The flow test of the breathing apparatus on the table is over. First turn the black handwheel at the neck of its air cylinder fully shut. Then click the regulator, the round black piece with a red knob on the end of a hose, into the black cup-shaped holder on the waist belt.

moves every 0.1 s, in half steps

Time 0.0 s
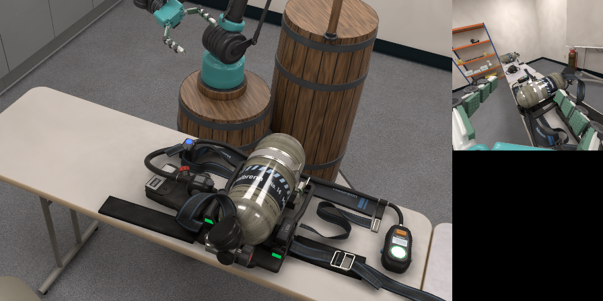C543 R492712599570518431431543441116

R502498501
R503498497503498503500
R505500491510496507494
R511502474520490512500
R521506454528484518490
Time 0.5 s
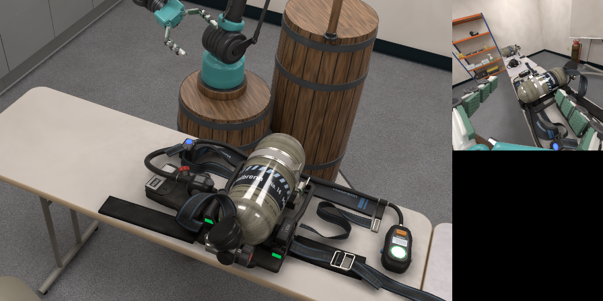C543 R493713595572529438432544442116

R530508430532476526500
R537512407533470530488
R544514390531468532500
R546516382525468530497
R547518380519470528500
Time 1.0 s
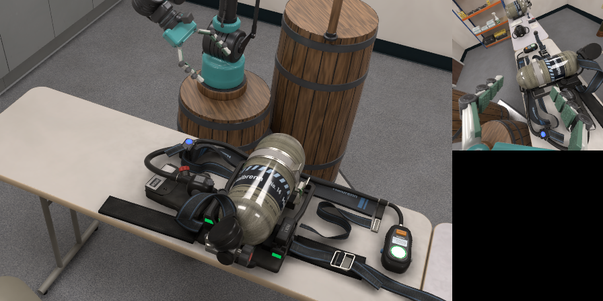C543 R504717568573562471437543435099

R545520378515474529497
R545522378513478529500
R545526380509482527500
R545528380507484527497
R544530382505486526495
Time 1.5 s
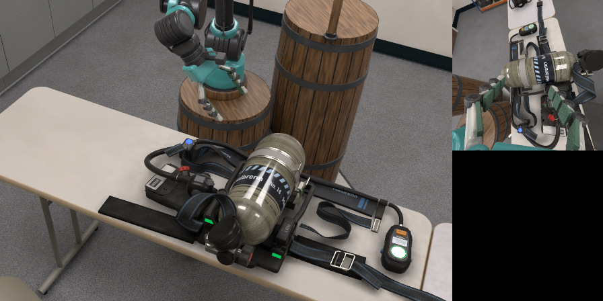C543 R516724535557582492440535428091

R542534381503486526500
R540536380501488527497
R540540382501490527500
R539544384499492527497
R537550386496492528500
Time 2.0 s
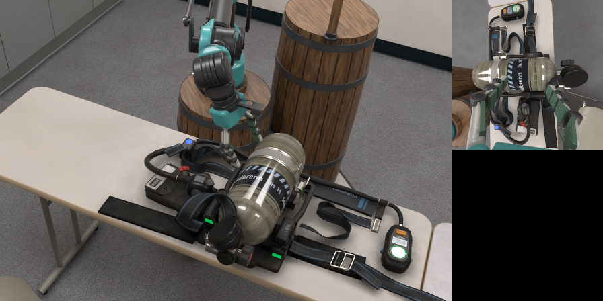C543 R527736503535594499441521422085

R534556389496492530497
R531564392495494532500
R525574397493496531497
R520584406493496533500
R513594416490496535497
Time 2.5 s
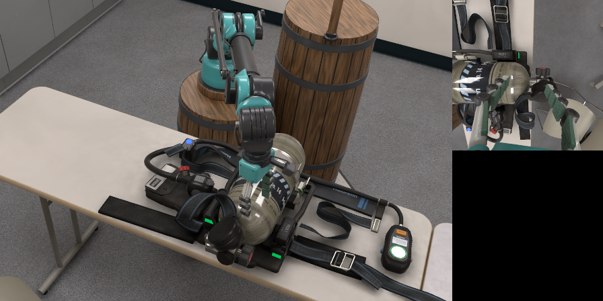C543 R534756475506600497443501418076

R509596432491498533500
R500590448490498528500
R497572468492498523500
R496548484494500515500
R497524495497500510500
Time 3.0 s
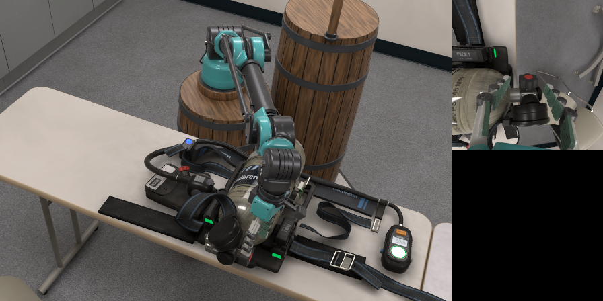C543 R534776464485598490446484418074

R498506499499500504500
hold
hold
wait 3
R499494504
R498494506
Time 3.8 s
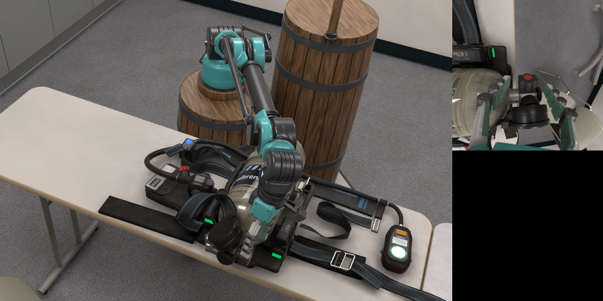C543 R534777464484598490446483418074

R499494504
hold
hold
R498502501
R496510501502500499496
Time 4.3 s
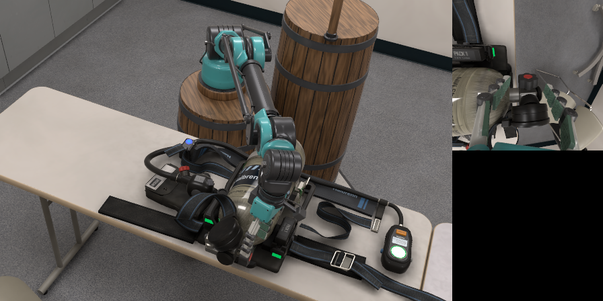C543 R534777464484598490446483418074

R492522498503502497500
R490532497505502495493
R490536497507502496500
R492534500507500496500
R494526500505500495500
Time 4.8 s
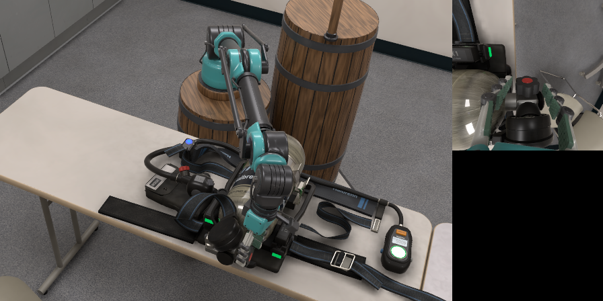C543 R531785463488599495444489418067

R496516501
hold
hold
R499496502500500500477
hold
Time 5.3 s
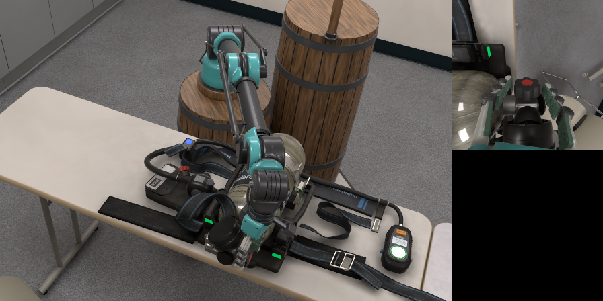C543 R531788463489599497444491417067

hold
hold
hold
hold
hold
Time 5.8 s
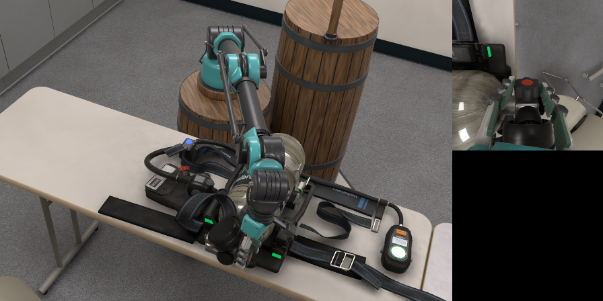C543 R531788463489599497444491417054

hold
hold
hold
R501498502497500518500
R501500502493500540500
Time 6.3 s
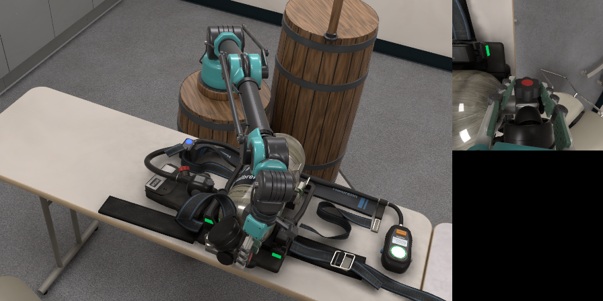C543 R531788463481598496445486418054

R503502503486502558500
R503502503481504565500
R503502503476508564500
R501500502470510556500
R499500504464512548500
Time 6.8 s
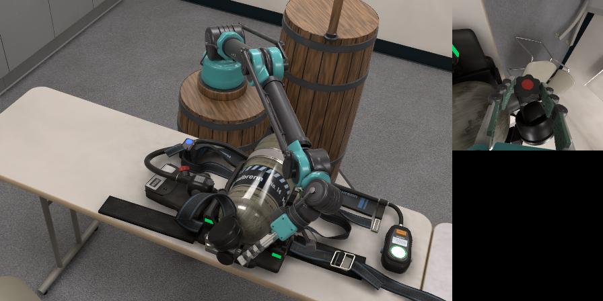C543 R532789463433572482457443430053

R497498503459512540500
R497498503455514533500
R499496504453514526500
R499496504458512517500
R501494504466510509500
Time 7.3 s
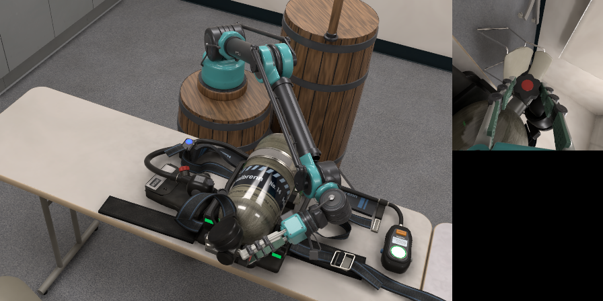C543 R532789463416543468471413461053

R501494504480508503500
hold
hold
R501492504495506495514
hold
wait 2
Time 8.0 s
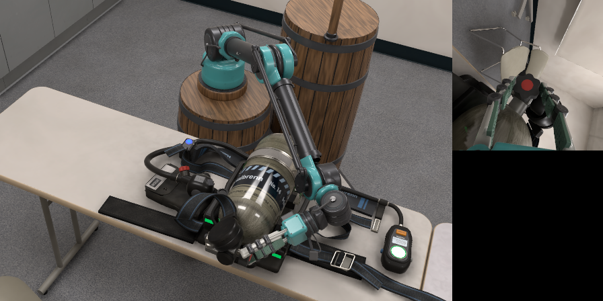C543 R532789463414540467471410466058

hold
hold
R500498500501500498500
R498498499514498496500
R498498501530494490500
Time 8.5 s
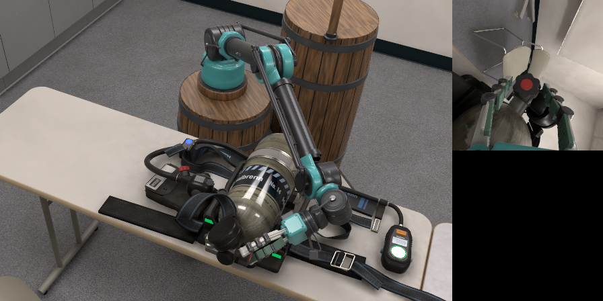C543 R532789463415543469469412463067

R498498501543488481500
R498496501552484471500
R496496501553480461500
R498496501548480449500
R496494501538484434500
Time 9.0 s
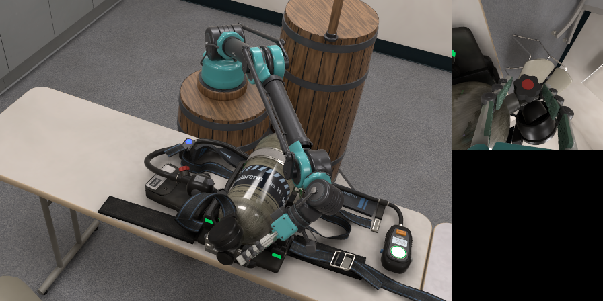C543 R531789463438577484456449426067

R496492501530488423500
R496492501521494427500
R496494501511498441478
R498496501504500466500
R499496502
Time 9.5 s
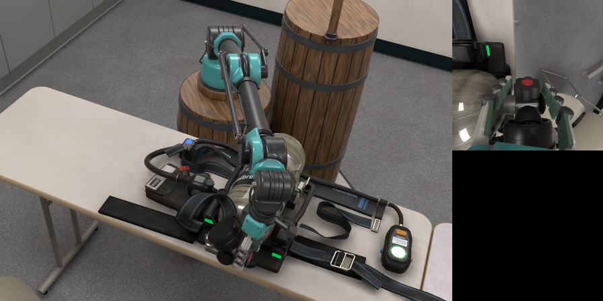C543 R530788463488599497444491417067

hold
hold
hold
hold
R499498502
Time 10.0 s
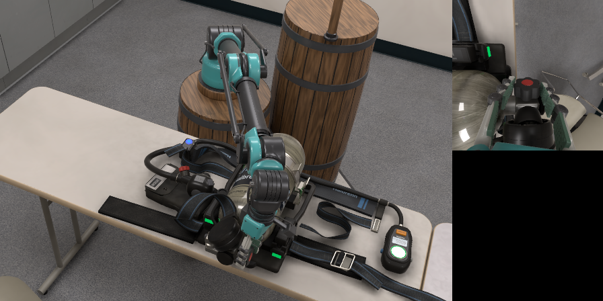C543 R531788463489599497444491418054

R499498502499500502500
R499498502497500518500
R501500502493500538500
R503502503488500557500
R503502503481500565500
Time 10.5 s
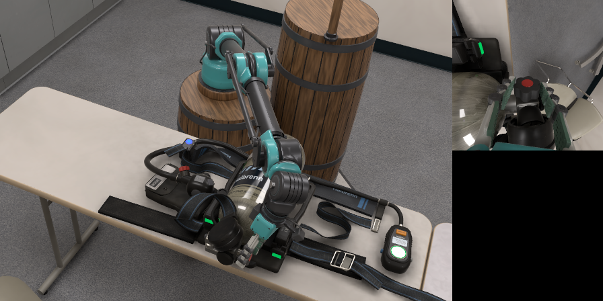C543 R531788463465594493446475420054

R501502502476504564500
R499500504469510558500
R497500503465512550500
R497498503461514541490
R497498503455514533500
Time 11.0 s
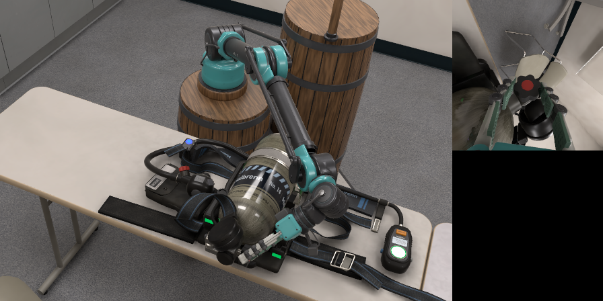C543 R532789463425562478461431439052

R496496505451514526500
R498496506458512517500
R498494506466512509515
R498494506479510502500
hold
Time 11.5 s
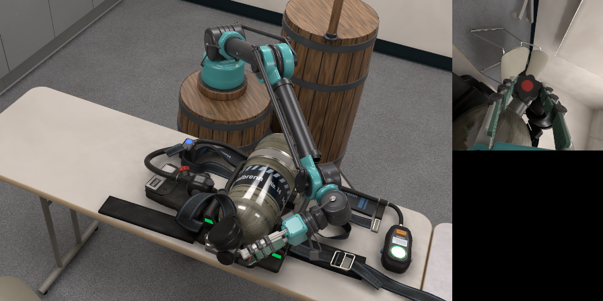C543 R532789463415540466472410465051

hold
hold
hold
R502496501501500498500
R500496500514498496500
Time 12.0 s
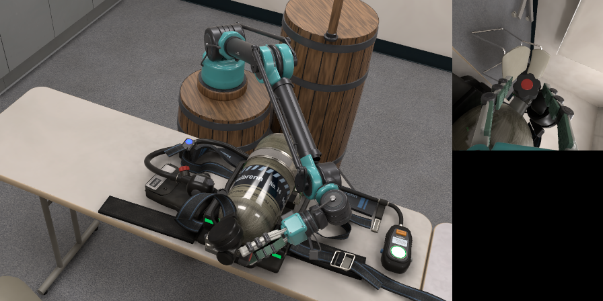C543 R532789464415541468469411467067

R498498501530494490500
R496498501545488482500
R496496501553484474500
R496496501553480461500
R498496501546480447500
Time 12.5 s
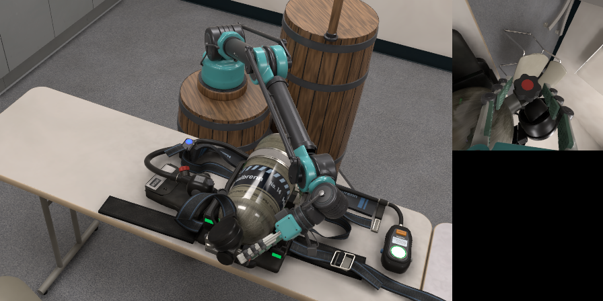C543 R531789463430568480460439432067

R496494501538484432500
R496492501530488423500
R496492501520494429500
R498492501511498441478
R499494502504500466500
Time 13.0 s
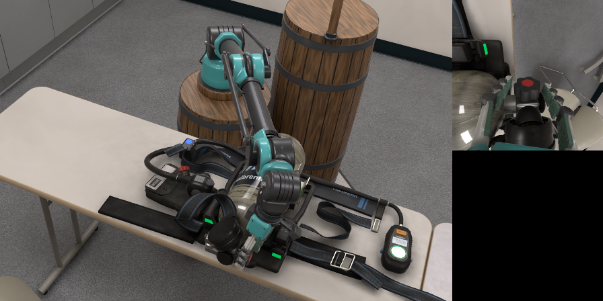C543 R531788463484599497445488417067

R498496501
hold
R498498501
R499498502
hold
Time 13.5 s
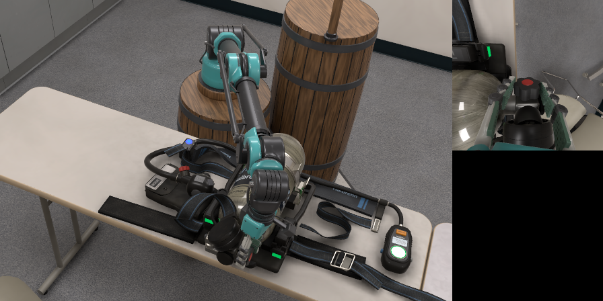C543 R531788463489599497444491417053

hold
R499498502499500502500
R501498502497500518500
R501500502493500538500
R503502503488500557500
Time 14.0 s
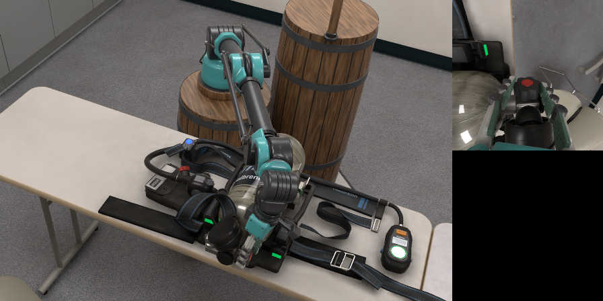C543 R531788463476597495445483418053

R503502503481502567500
R501502504475508566500
R499500504470512556500
R497500503462514545490
R497498503458516538500
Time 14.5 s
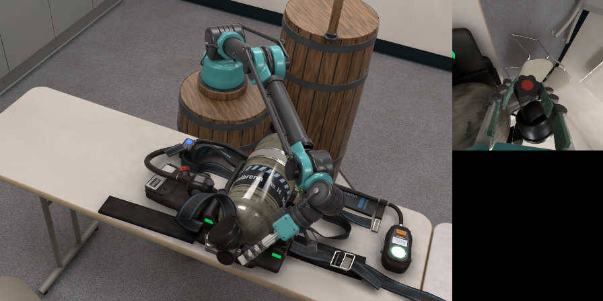C543 R532789463429568480460438432052

R497498503454518531500
R497496503452518522500
R499496504457516513500
R499494504463514504500
R501494504475514499500
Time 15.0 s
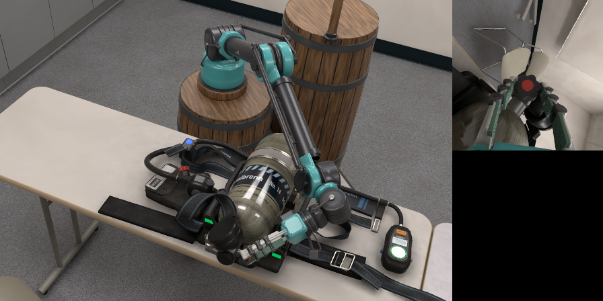C543 R532789463415540465474412462052

hold
hold
R499492504493510490515
hold
hold
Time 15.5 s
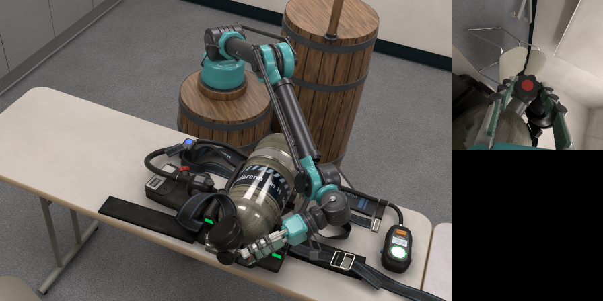C543 R532789463414538465474410465055

hold
hold
R502500501
R502498501503502497500
R499498502516498494500
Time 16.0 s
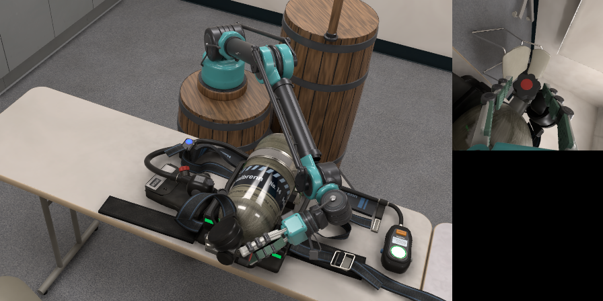C543 R532789463415542469469411466067

R498498501530494490500
R496498501545488480500
R496496499554482470500
R496496501554478457500
R499494502547478443500
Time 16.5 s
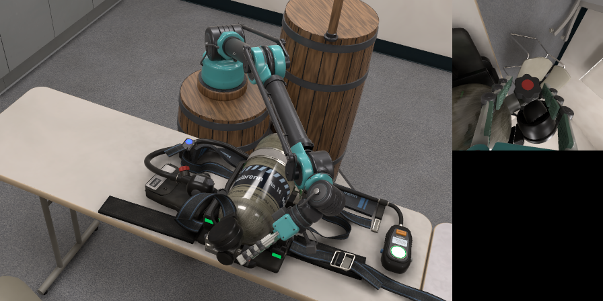C543 R531789463435574483457446428067

R496494501538482425500
R494492500528488415500
R493492502515496417500
R496492501505502431478
R498494501501502459500
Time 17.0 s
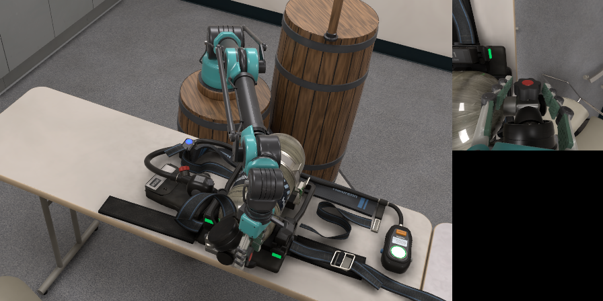C543 R530788463497600496443495418067

hold
R502498501
hold
hold
R499498504
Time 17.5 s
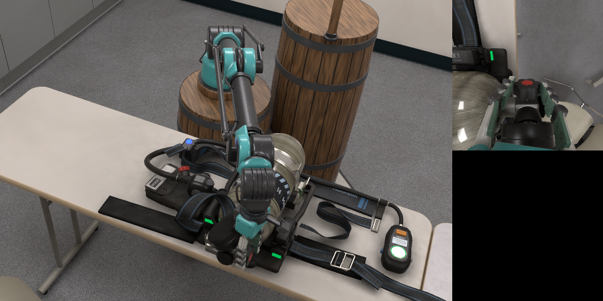C543 R531788463500600496443496418054

hold
R499498504499500504500
R499500504500500523500
R501500504497498547500
R503502503491500568500
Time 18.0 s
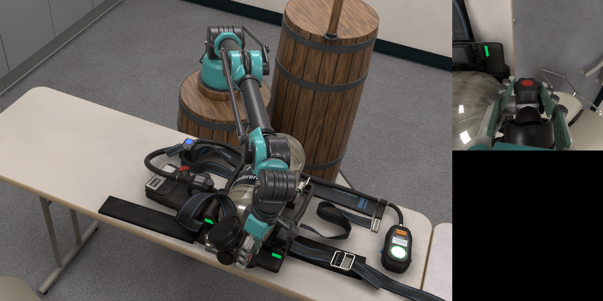C543 R531788463478597495445483418054

R503504505483504576500
R501502504475510574500
R499502504467512564500
R497500503460514553500
R497498503456516544500
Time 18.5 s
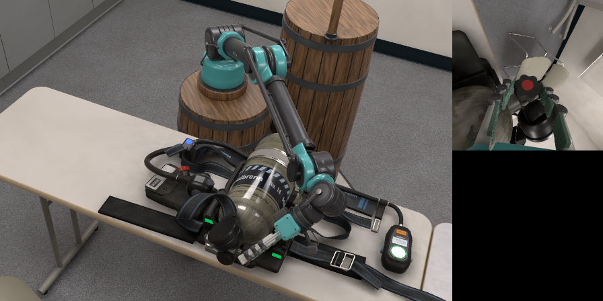C543 R532789463427565478460434436053

R496498505453516534500
R496496505454514524500
R498496506460512518500
R500494506466510511500
R500494506469508514500
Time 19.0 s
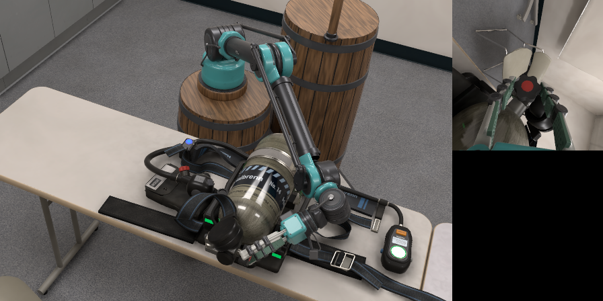C543 R532790463416543466471412462053

R502494509474508520500
R504492509479508517500
hold
hold
R506490510491508504514
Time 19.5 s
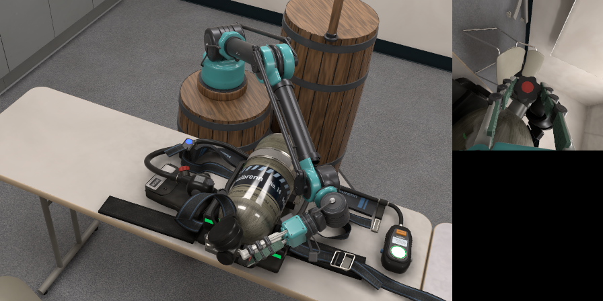C543 R532790463414535463477408468052

hold
hold
hold
hold
R501498502
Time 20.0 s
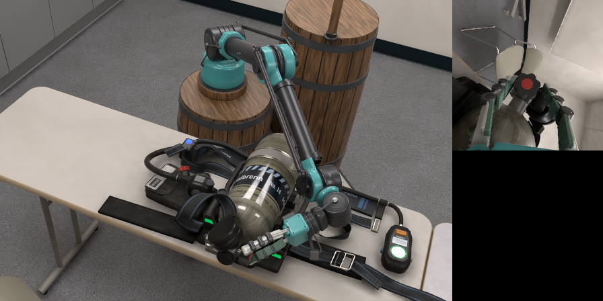C543 R533789464413533464477407471067

R499498502
R503494503501502498500
R509492505505500495500
R518484509509500490500
R524474511513498483506
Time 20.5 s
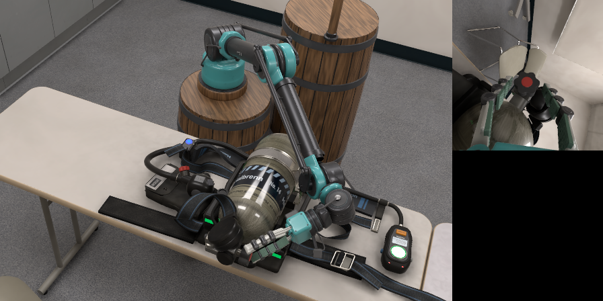C543 R535787465414539466472410467067

R527458514516496471500
R522444517517492461511
R512432518514490452500
R497426518512492443515
R480426519507496438500
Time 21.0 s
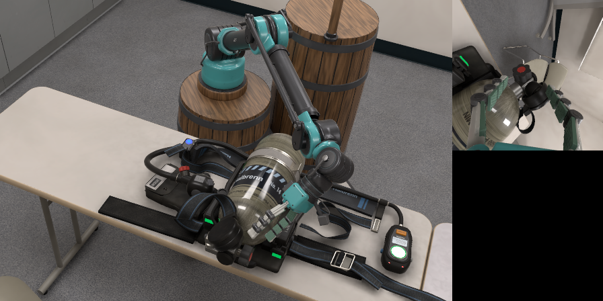C543 R538772469440574469441434453084

R462432518503500437504
R447442518502504436500
R439454516505510437505
R436468513511514441500
R436480507514518442505
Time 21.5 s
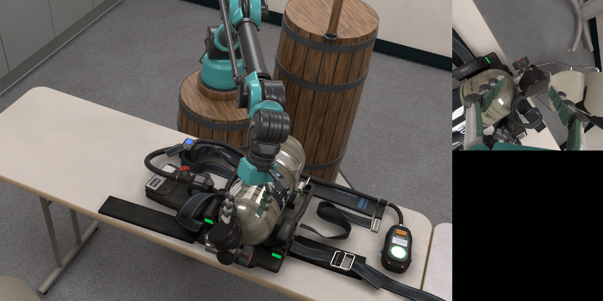C543 R524760473488597478412479457095

R439492503519516441500
R444500501521514440504
R449508496517512438500
R454512495515510440500
R462514495511506447503
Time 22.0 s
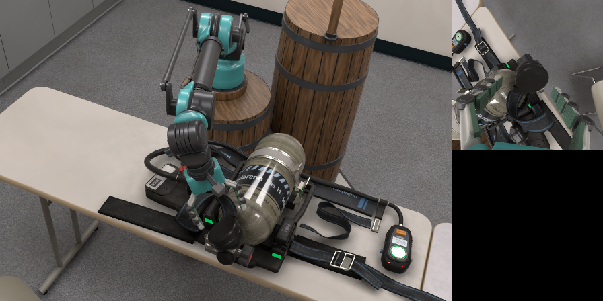C543 R511762472539592492412535469103

R470514496506502456504
R480512496502502470500
R488508499502502480500
hold
hold
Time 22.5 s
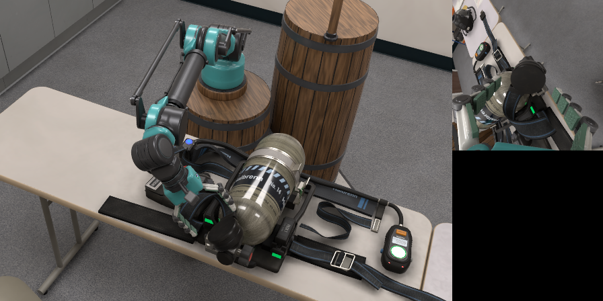C543 R507764471557582494421554471106

R501496502
hold
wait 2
R504498501
hold
hold
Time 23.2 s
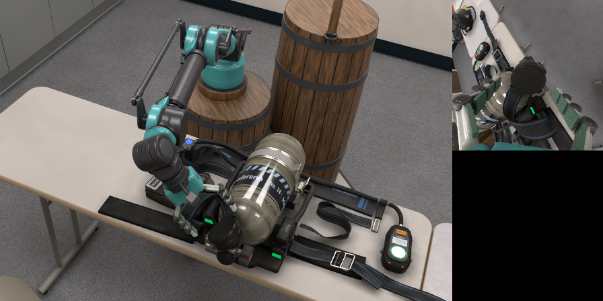C543 R507764471557582494420553471106

R501496502
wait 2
R506502502500498500500
R512510501499496502497
R521522500499492504500
R525532499499490504500
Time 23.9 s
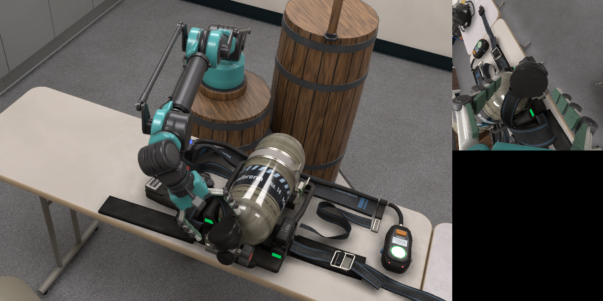C543 R510768470556583496421552467106

R527536499499488504500
R527536501498488506496
R522526502499490504500
R514516502499494502500
R503506503499496502500
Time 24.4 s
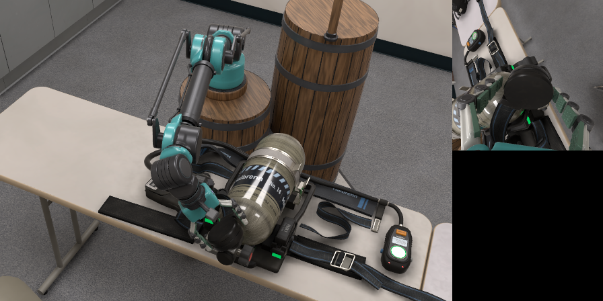C543 R516777470554584500422549461101

R501498502
hold
R501496502500500500482
hold
hold
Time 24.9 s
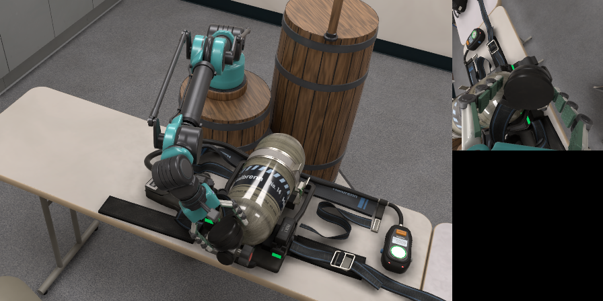C543 R516777470553585500423549460096

hold
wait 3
R501496502500500500496
hold
hold
hold
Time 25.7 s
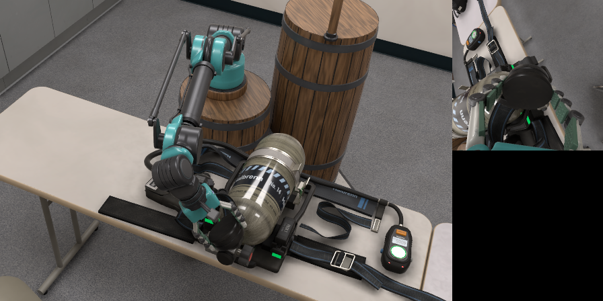C543 R516777470553585500422549460086

hold
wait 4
R499496502
hold
hold
hold
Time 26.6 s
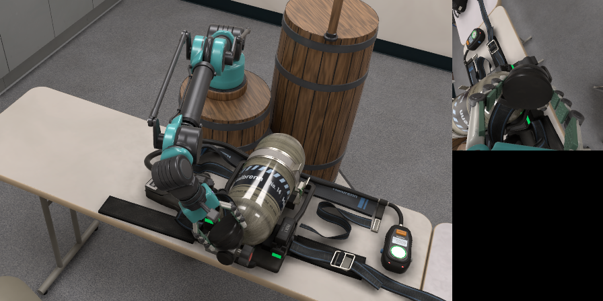C543 R516777470553585500423549460086

R497492503
R495486505
R488476507
R483466510498500499500
R472452517495500496500
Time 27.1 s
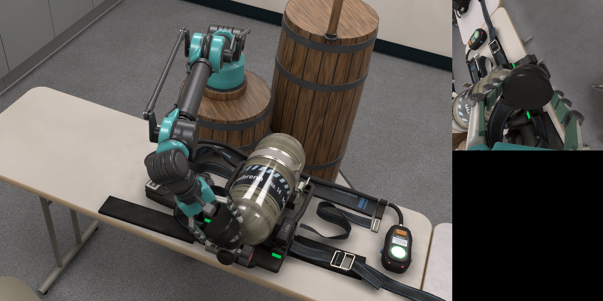C543 R512772471554584500423549459086

R466442526492500491500
R454436539485498485500
R445434549480498482500
R434440558475498478500
R426450564471498477500
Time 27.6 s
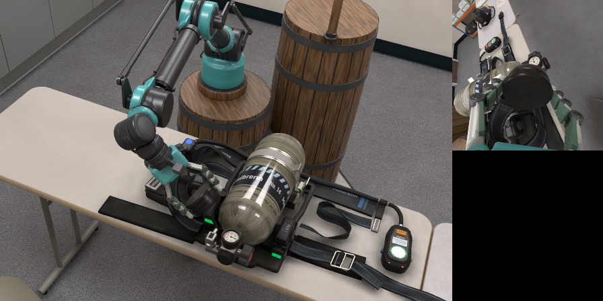C543 R497756483566574486431552449086

R418462568467500478500
R416472570466502480500
R412484569467504484500
R410494568466506486500
R410504568466508488500
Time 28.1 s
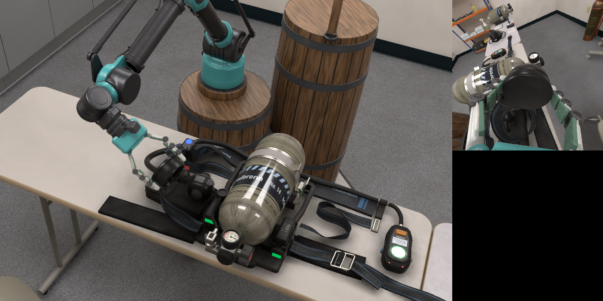C543 R474752501576553462437544436086

R411510566465508490500
R412518562463510492500
R412526560462512493500
R412536560462512495500
R415544557461512497500
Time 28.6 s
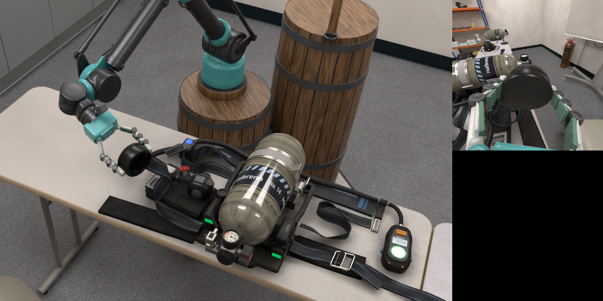C543 R449760517573530439432524431086

R418552554459512499500
R423558551461514499500
R427566546466514501500
R432574541474512503500
R442584537484510504500
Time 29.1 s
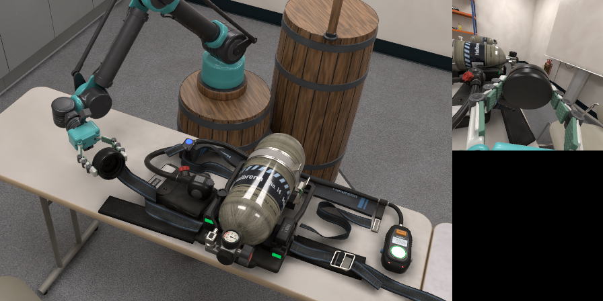C543 R429779530564508424423502436086

R448588535491510502500
R459582528498508501500
R471570521
R484550514502502501500
R491530508502502501500
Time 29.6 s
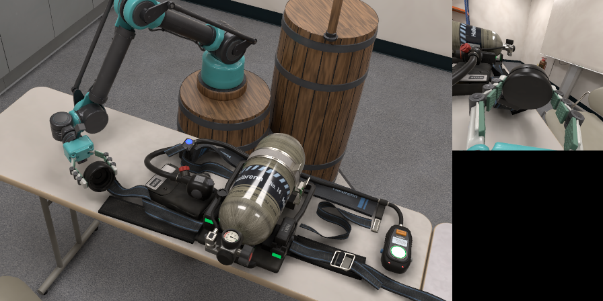C543 R421798536560506420420501440086

R497512503
hold
R501496502
hold
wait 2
R501504502
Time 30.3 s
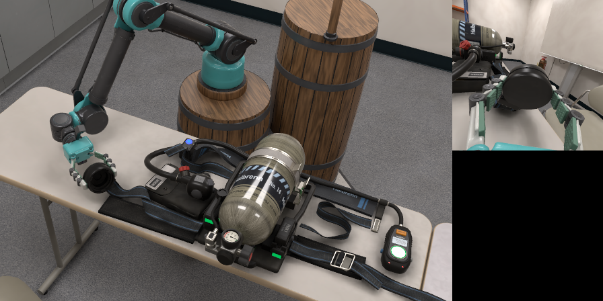C543 R420799536560507420420501440086

R498510506
R495520509
R493526510
R490526514
R489524518
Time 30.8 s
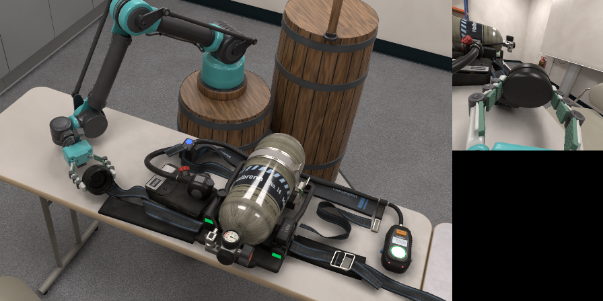C543 R418805539560505420420501440087

R488524521503500505507
R485518523504500507505
R482518526509500511500
R480518528513500512500
R481516530519500514500
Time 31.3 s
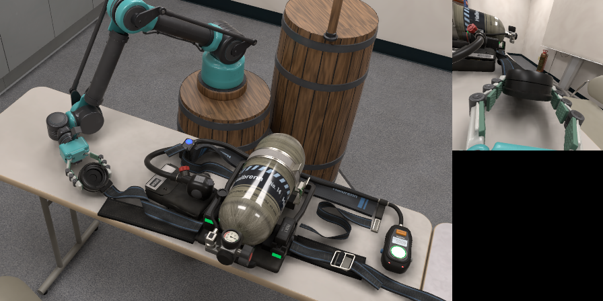C543 R413810545559515421420500440086

R482518528522500517500
R483522524526502520500
R486522521524502519507
R490516514518500516500
R495508509514500510500
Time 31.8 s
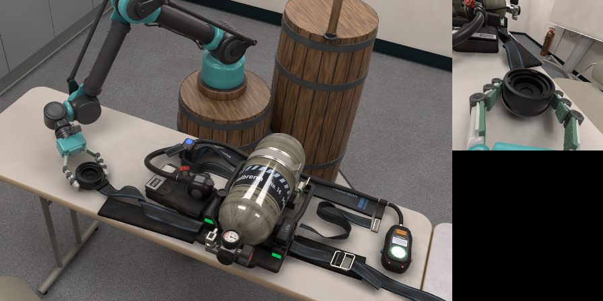C543 R409816551555538426420500440085

R499502504
hold
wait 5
R502498499
hold
hold
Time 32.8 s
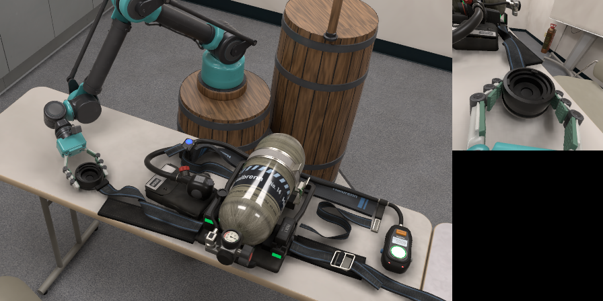C543 R409816550555540427420500440085

hold
hold
R500498500500500500510
hold
R500496500501500502506
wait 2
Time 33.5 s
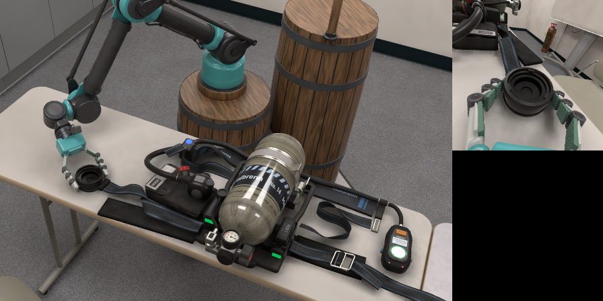C543 R409816550555541427420500440092

R501498502
R501496502500500500506
R501494502
R501484502502500501510
R498470506503500503500
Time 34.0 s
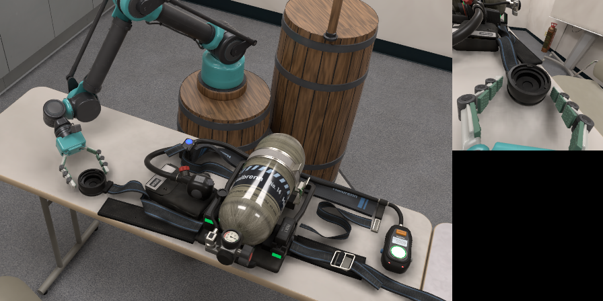C543 R409814551555542427420500440101

R498456508504498507500
R495444509504496514500
R500440508502488523500
R505442505495476534500
R513452499485462546500
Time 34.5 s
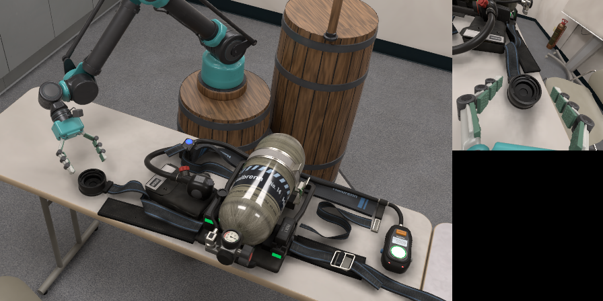C543 R409800552554553434431483430101

R520460495476448554500
R532466490472440556500
R539466486470434556500
R548466485468430553497
R555466480467428549500
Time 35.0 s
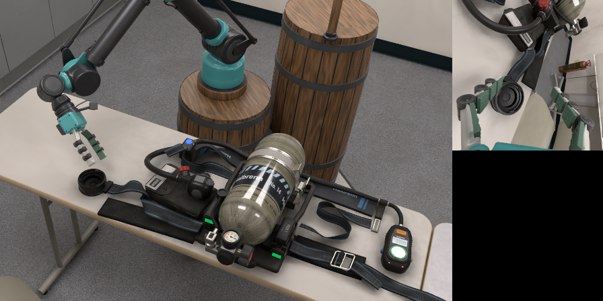C543 R419792549557567452499442419101

R560468478468426545500
R565468477467424543500
R567468475466422538500
R571468477467420534500
R574470475468418532500
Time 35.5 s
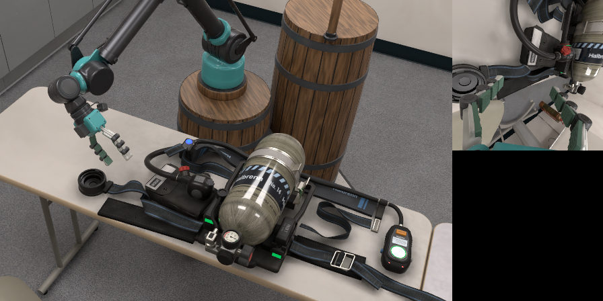C543 R437784542558577473569436465098

R576472474469416529497
R577474472470416525500
R577476472469414522500
R576478474470414518500
R576480476471412515500
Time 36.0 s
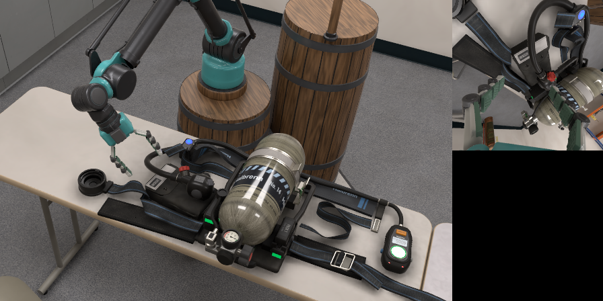C543 R457778534553585496577455545095

R576484476471412513500
R574486475472412511500
R571488477475410507500
R569492478476410504500
R566498479479410502497
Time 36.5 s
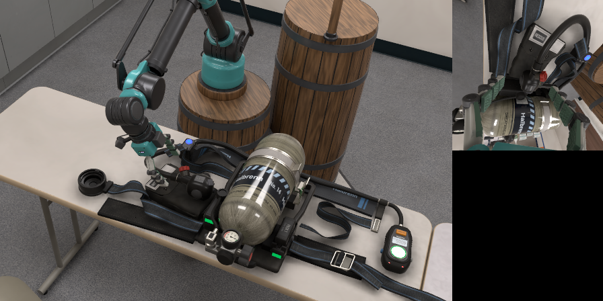C543 R476776527541590515516477596095

R561504482479410500500
R557508483482408497500
R552512486485408496500
R546520490485408494496
R537526494488408492500
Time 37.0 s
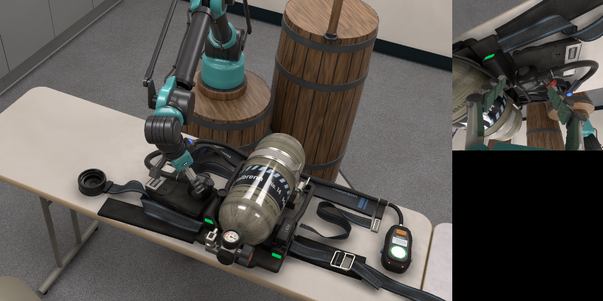C543 R490781523523593530435492576090

R528530497490414491500
R521530500494424492500
R512524501496442493500
R508516502497462495500
R501508502499478498500
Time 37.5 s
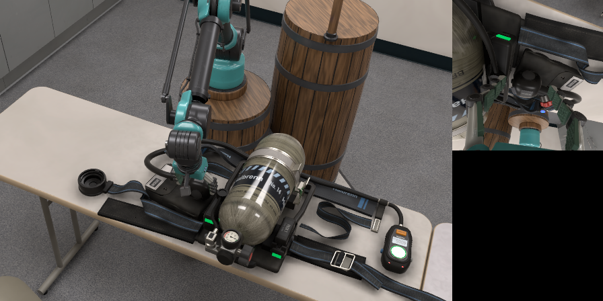C543 R494788522511593535405500531091

R501502502
hold
hold
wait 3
R499496504
hold
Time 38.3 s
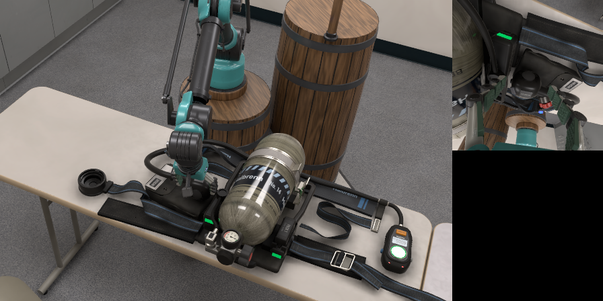C543 R494788522510593535404500529090

hold
hold
R497502503501500498496
R494508507501502498493
R493518510
R494524515
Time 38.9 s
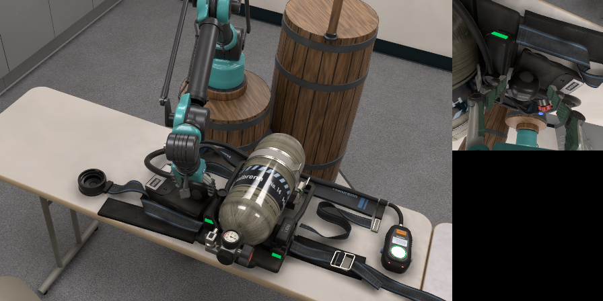C543 R493791524512593536404501530084

R491526516
R492524514
R496526515
R497532518
R499534516
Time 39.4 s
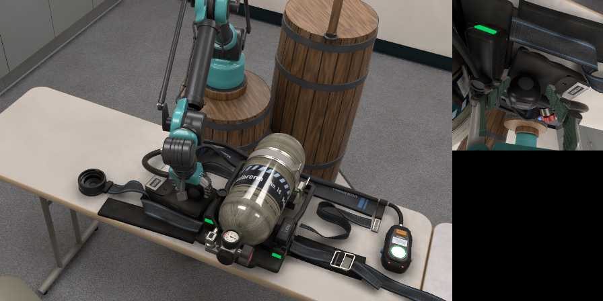C543 R491799527513593535405502530083

R501528513
R502512507
R501502504
hold
hold
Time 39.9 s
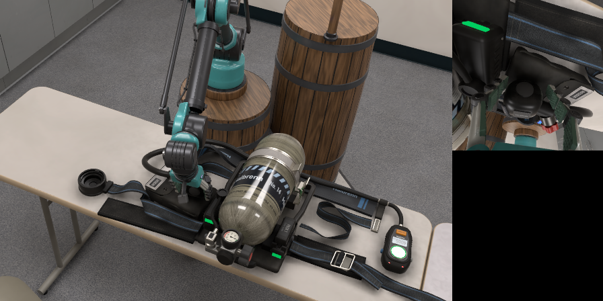C543 R491802528512593536405501530084

R506498510
R509500519500500500476
hold
hold
R501496502
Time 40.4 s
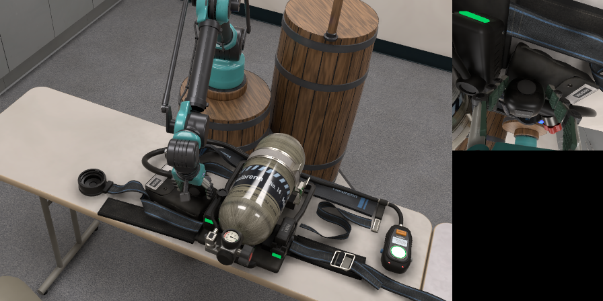C543 R493802531512593536405501530079

hold
hold
hold
hold
hold
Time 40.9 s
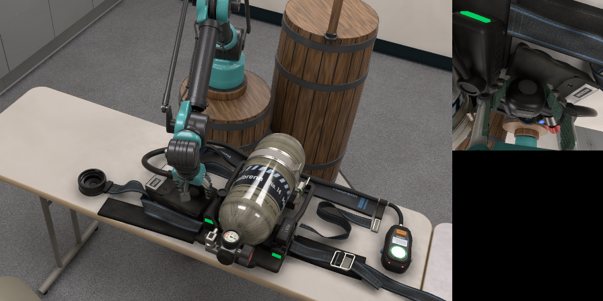C543 R493802531512593536405501530074

hold
R493486504
R484474506498504501500
R473458507491512504500
R462448508484522506500
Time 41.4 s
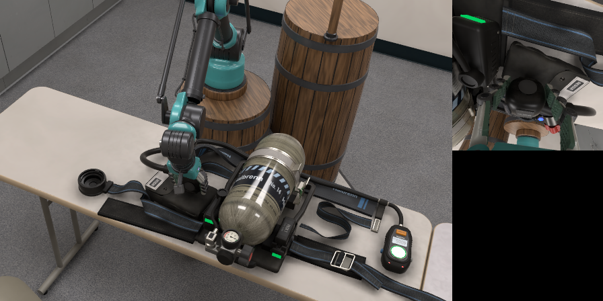C543 R489796531513594530407501536074

R449448511476532512500
R440454514471540515500
R433460516470544518500
R427464517471544523500
R422468517472544525500
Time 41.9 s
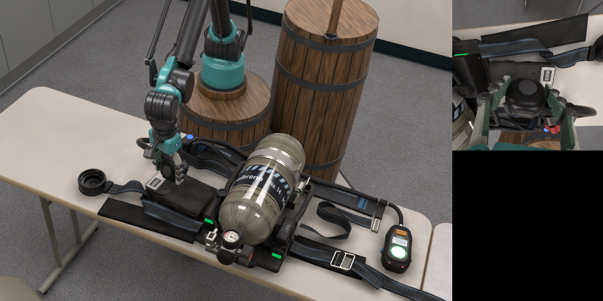C543 R471787535504600500426503568074

R420472519474544526500
R415474520477544529500
R415478522479544531500
R412480523480544534500
R414484523484544535500
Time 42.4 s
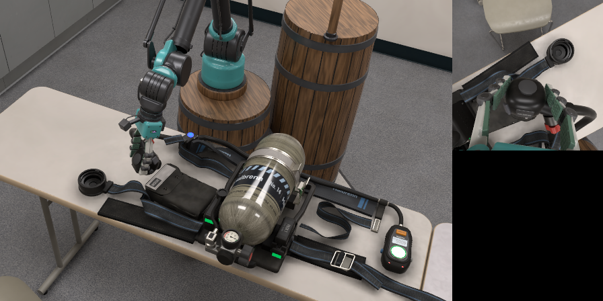C543 R448782540474595484459504591074

R415488522488544536500
R417490522490544537500
R419492523491544539500
R424496520495544540500
R429500517499544539500
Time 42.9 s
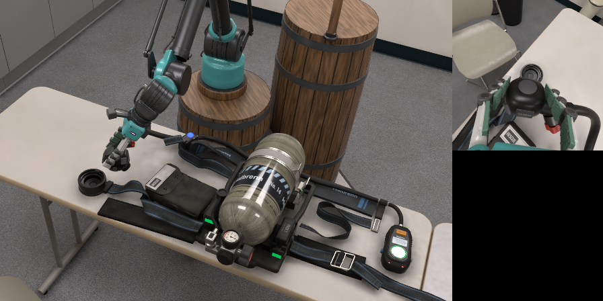C543 R427782545440580496499505600074

R435504517503542540500
R441508517506542539500
R451510513507542540500
R459514511510542538500
R468516510512542537500
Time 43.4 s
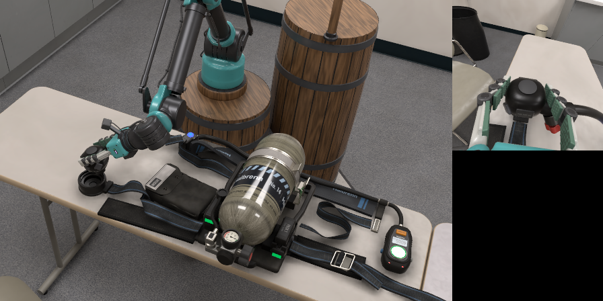C543 R413785548422556529538504593074

R477518508515540535500
R484518506516538532500
R493516504512528524500
R497510503505518518500
R499502502501508513500
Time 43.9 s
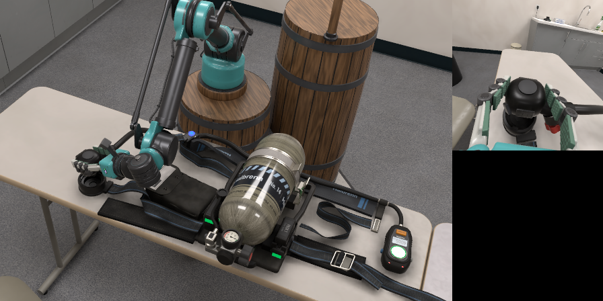C543 R410790549424535555560504580074

R499498502498502508500
hold
hold
R502502501497500503500
R503510497495500503500
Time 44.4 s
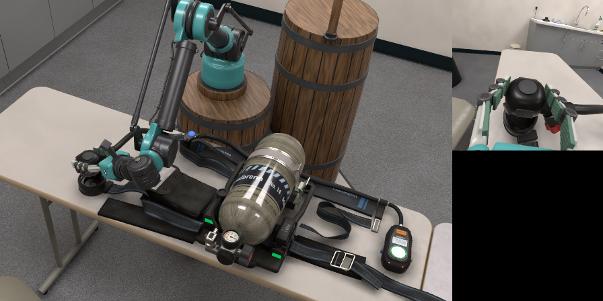C543 R410791549424535555560505580074

R503516497495500503500
R502520499495500503500
R502522501
R499522502
R499518504497500503500
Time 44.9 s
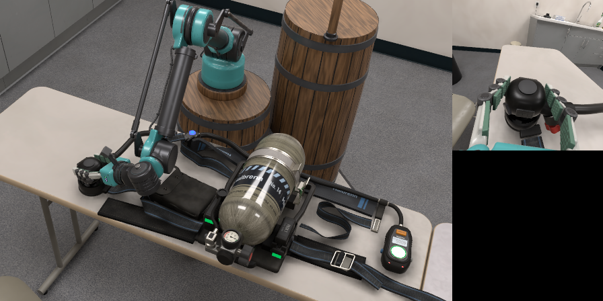C543 R410798548425537555560505580074

R499514504
R499512504
R497516503
R497520503
R497522503
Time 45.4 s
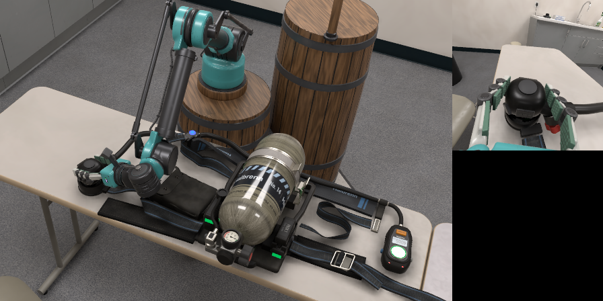C543 R410798548424536555560506580074

R496522505
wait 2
R499510502
R502498501
R502486501
R501476502
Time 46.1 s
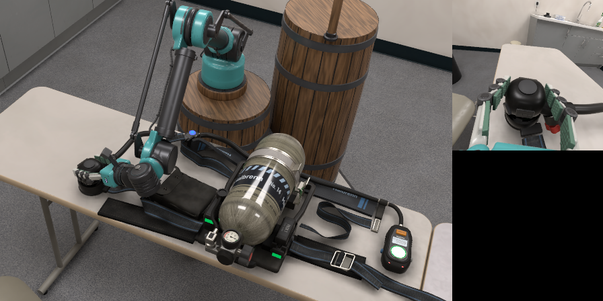C543 R410797548425537555560504580074

R501480504
hold
hold
R496494505492498498500
R491494508484496489500
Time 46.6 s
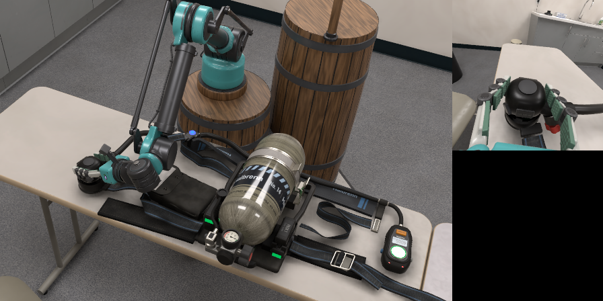C543 R410796548426541553560504580074

R484492514477494477500
R479492517472494467500
R477496516467492462500
R477498514466492459500
R478500512466492457500
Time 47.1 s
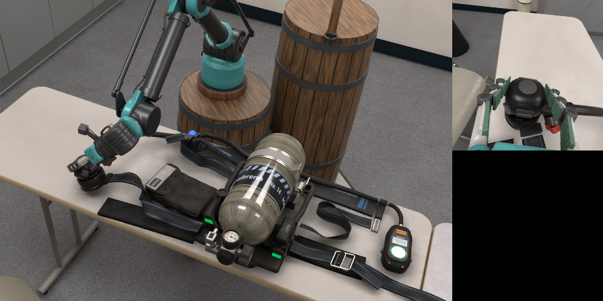C543 R404796552445576535557504582074

R481504509468490458500
R484506506468490458500
R487510502469492456500
R487512501471492454500
R490514499471490454500
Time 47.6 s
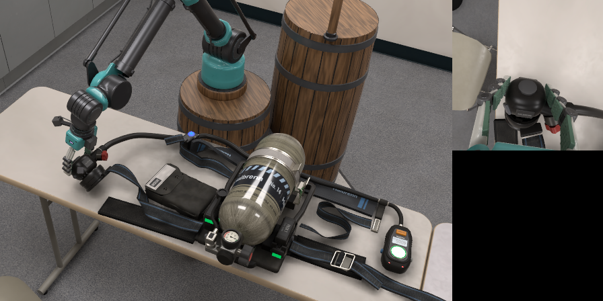C543 R401800552482598509552502585074

R493516496471490454500
R493518494472492453500
R496520493474492451500
R500522494474490453500
R502524492477492456500
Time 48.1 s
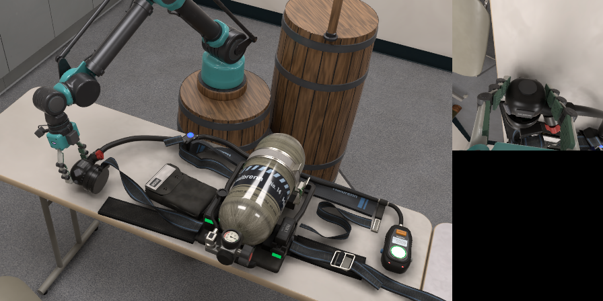C543 R400808550525596486546501589074

R502526492481494463500
R502520494488494476500
R501510498493496488500
hold
R499496502
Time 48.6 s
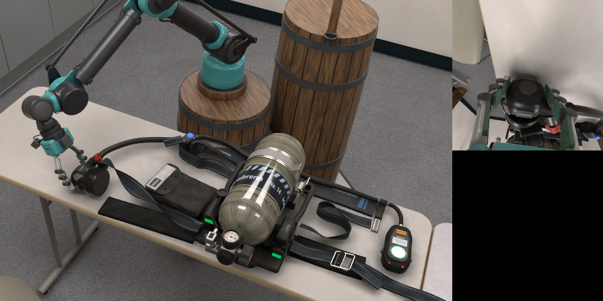C543 R401812549540590480544501590074

hold
hold
R500496500501498498516
hold
hold
R499494502
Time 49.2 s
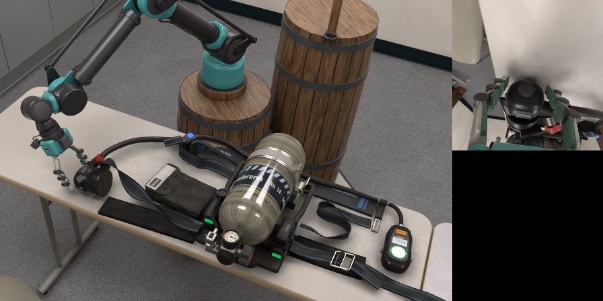C543 R400812549541589480544500590086

hold
hold
hold
R500488500
R499476502
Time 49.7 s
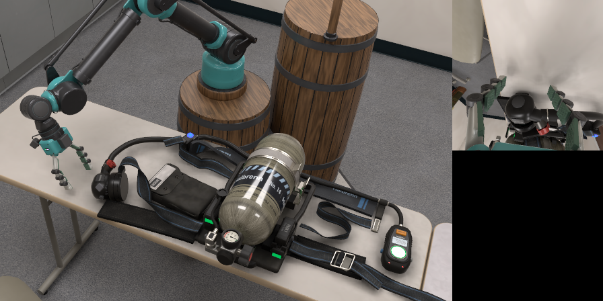C543 R400811549541589480543500590090

R497456503
R495436505
R492420506
R494414507
R495416505
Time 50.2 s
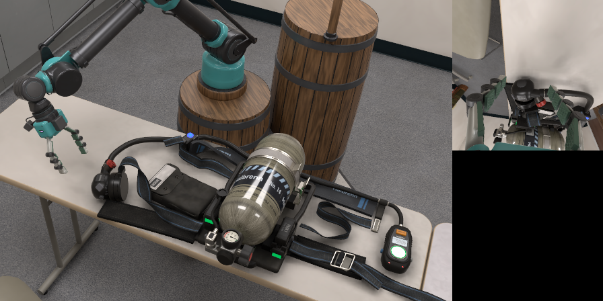C543 R398793550541589481543500590090

R495420505
R495436505
R499454504
R499476502
R501490502
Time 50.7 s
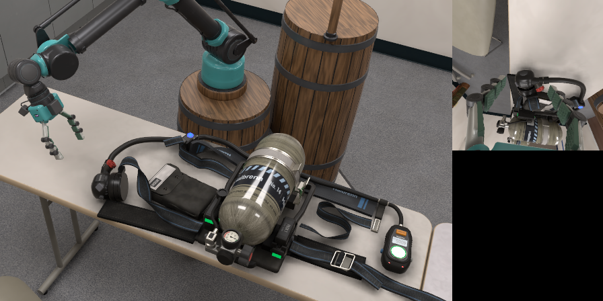C543 R397781550541589480543500590090

hold
hold
hold
hold
hold
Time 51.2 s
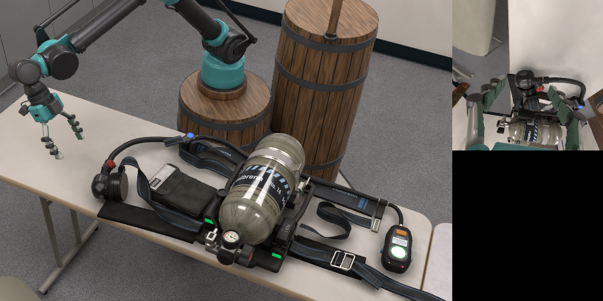C543 R397781551541589480543500590090

hold
hold
hold
hold
hold
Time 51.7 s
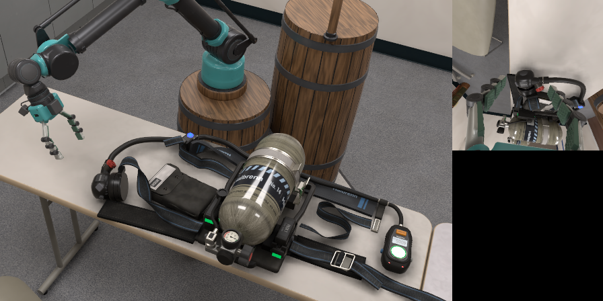C543 R397781551541589480543500590090

done
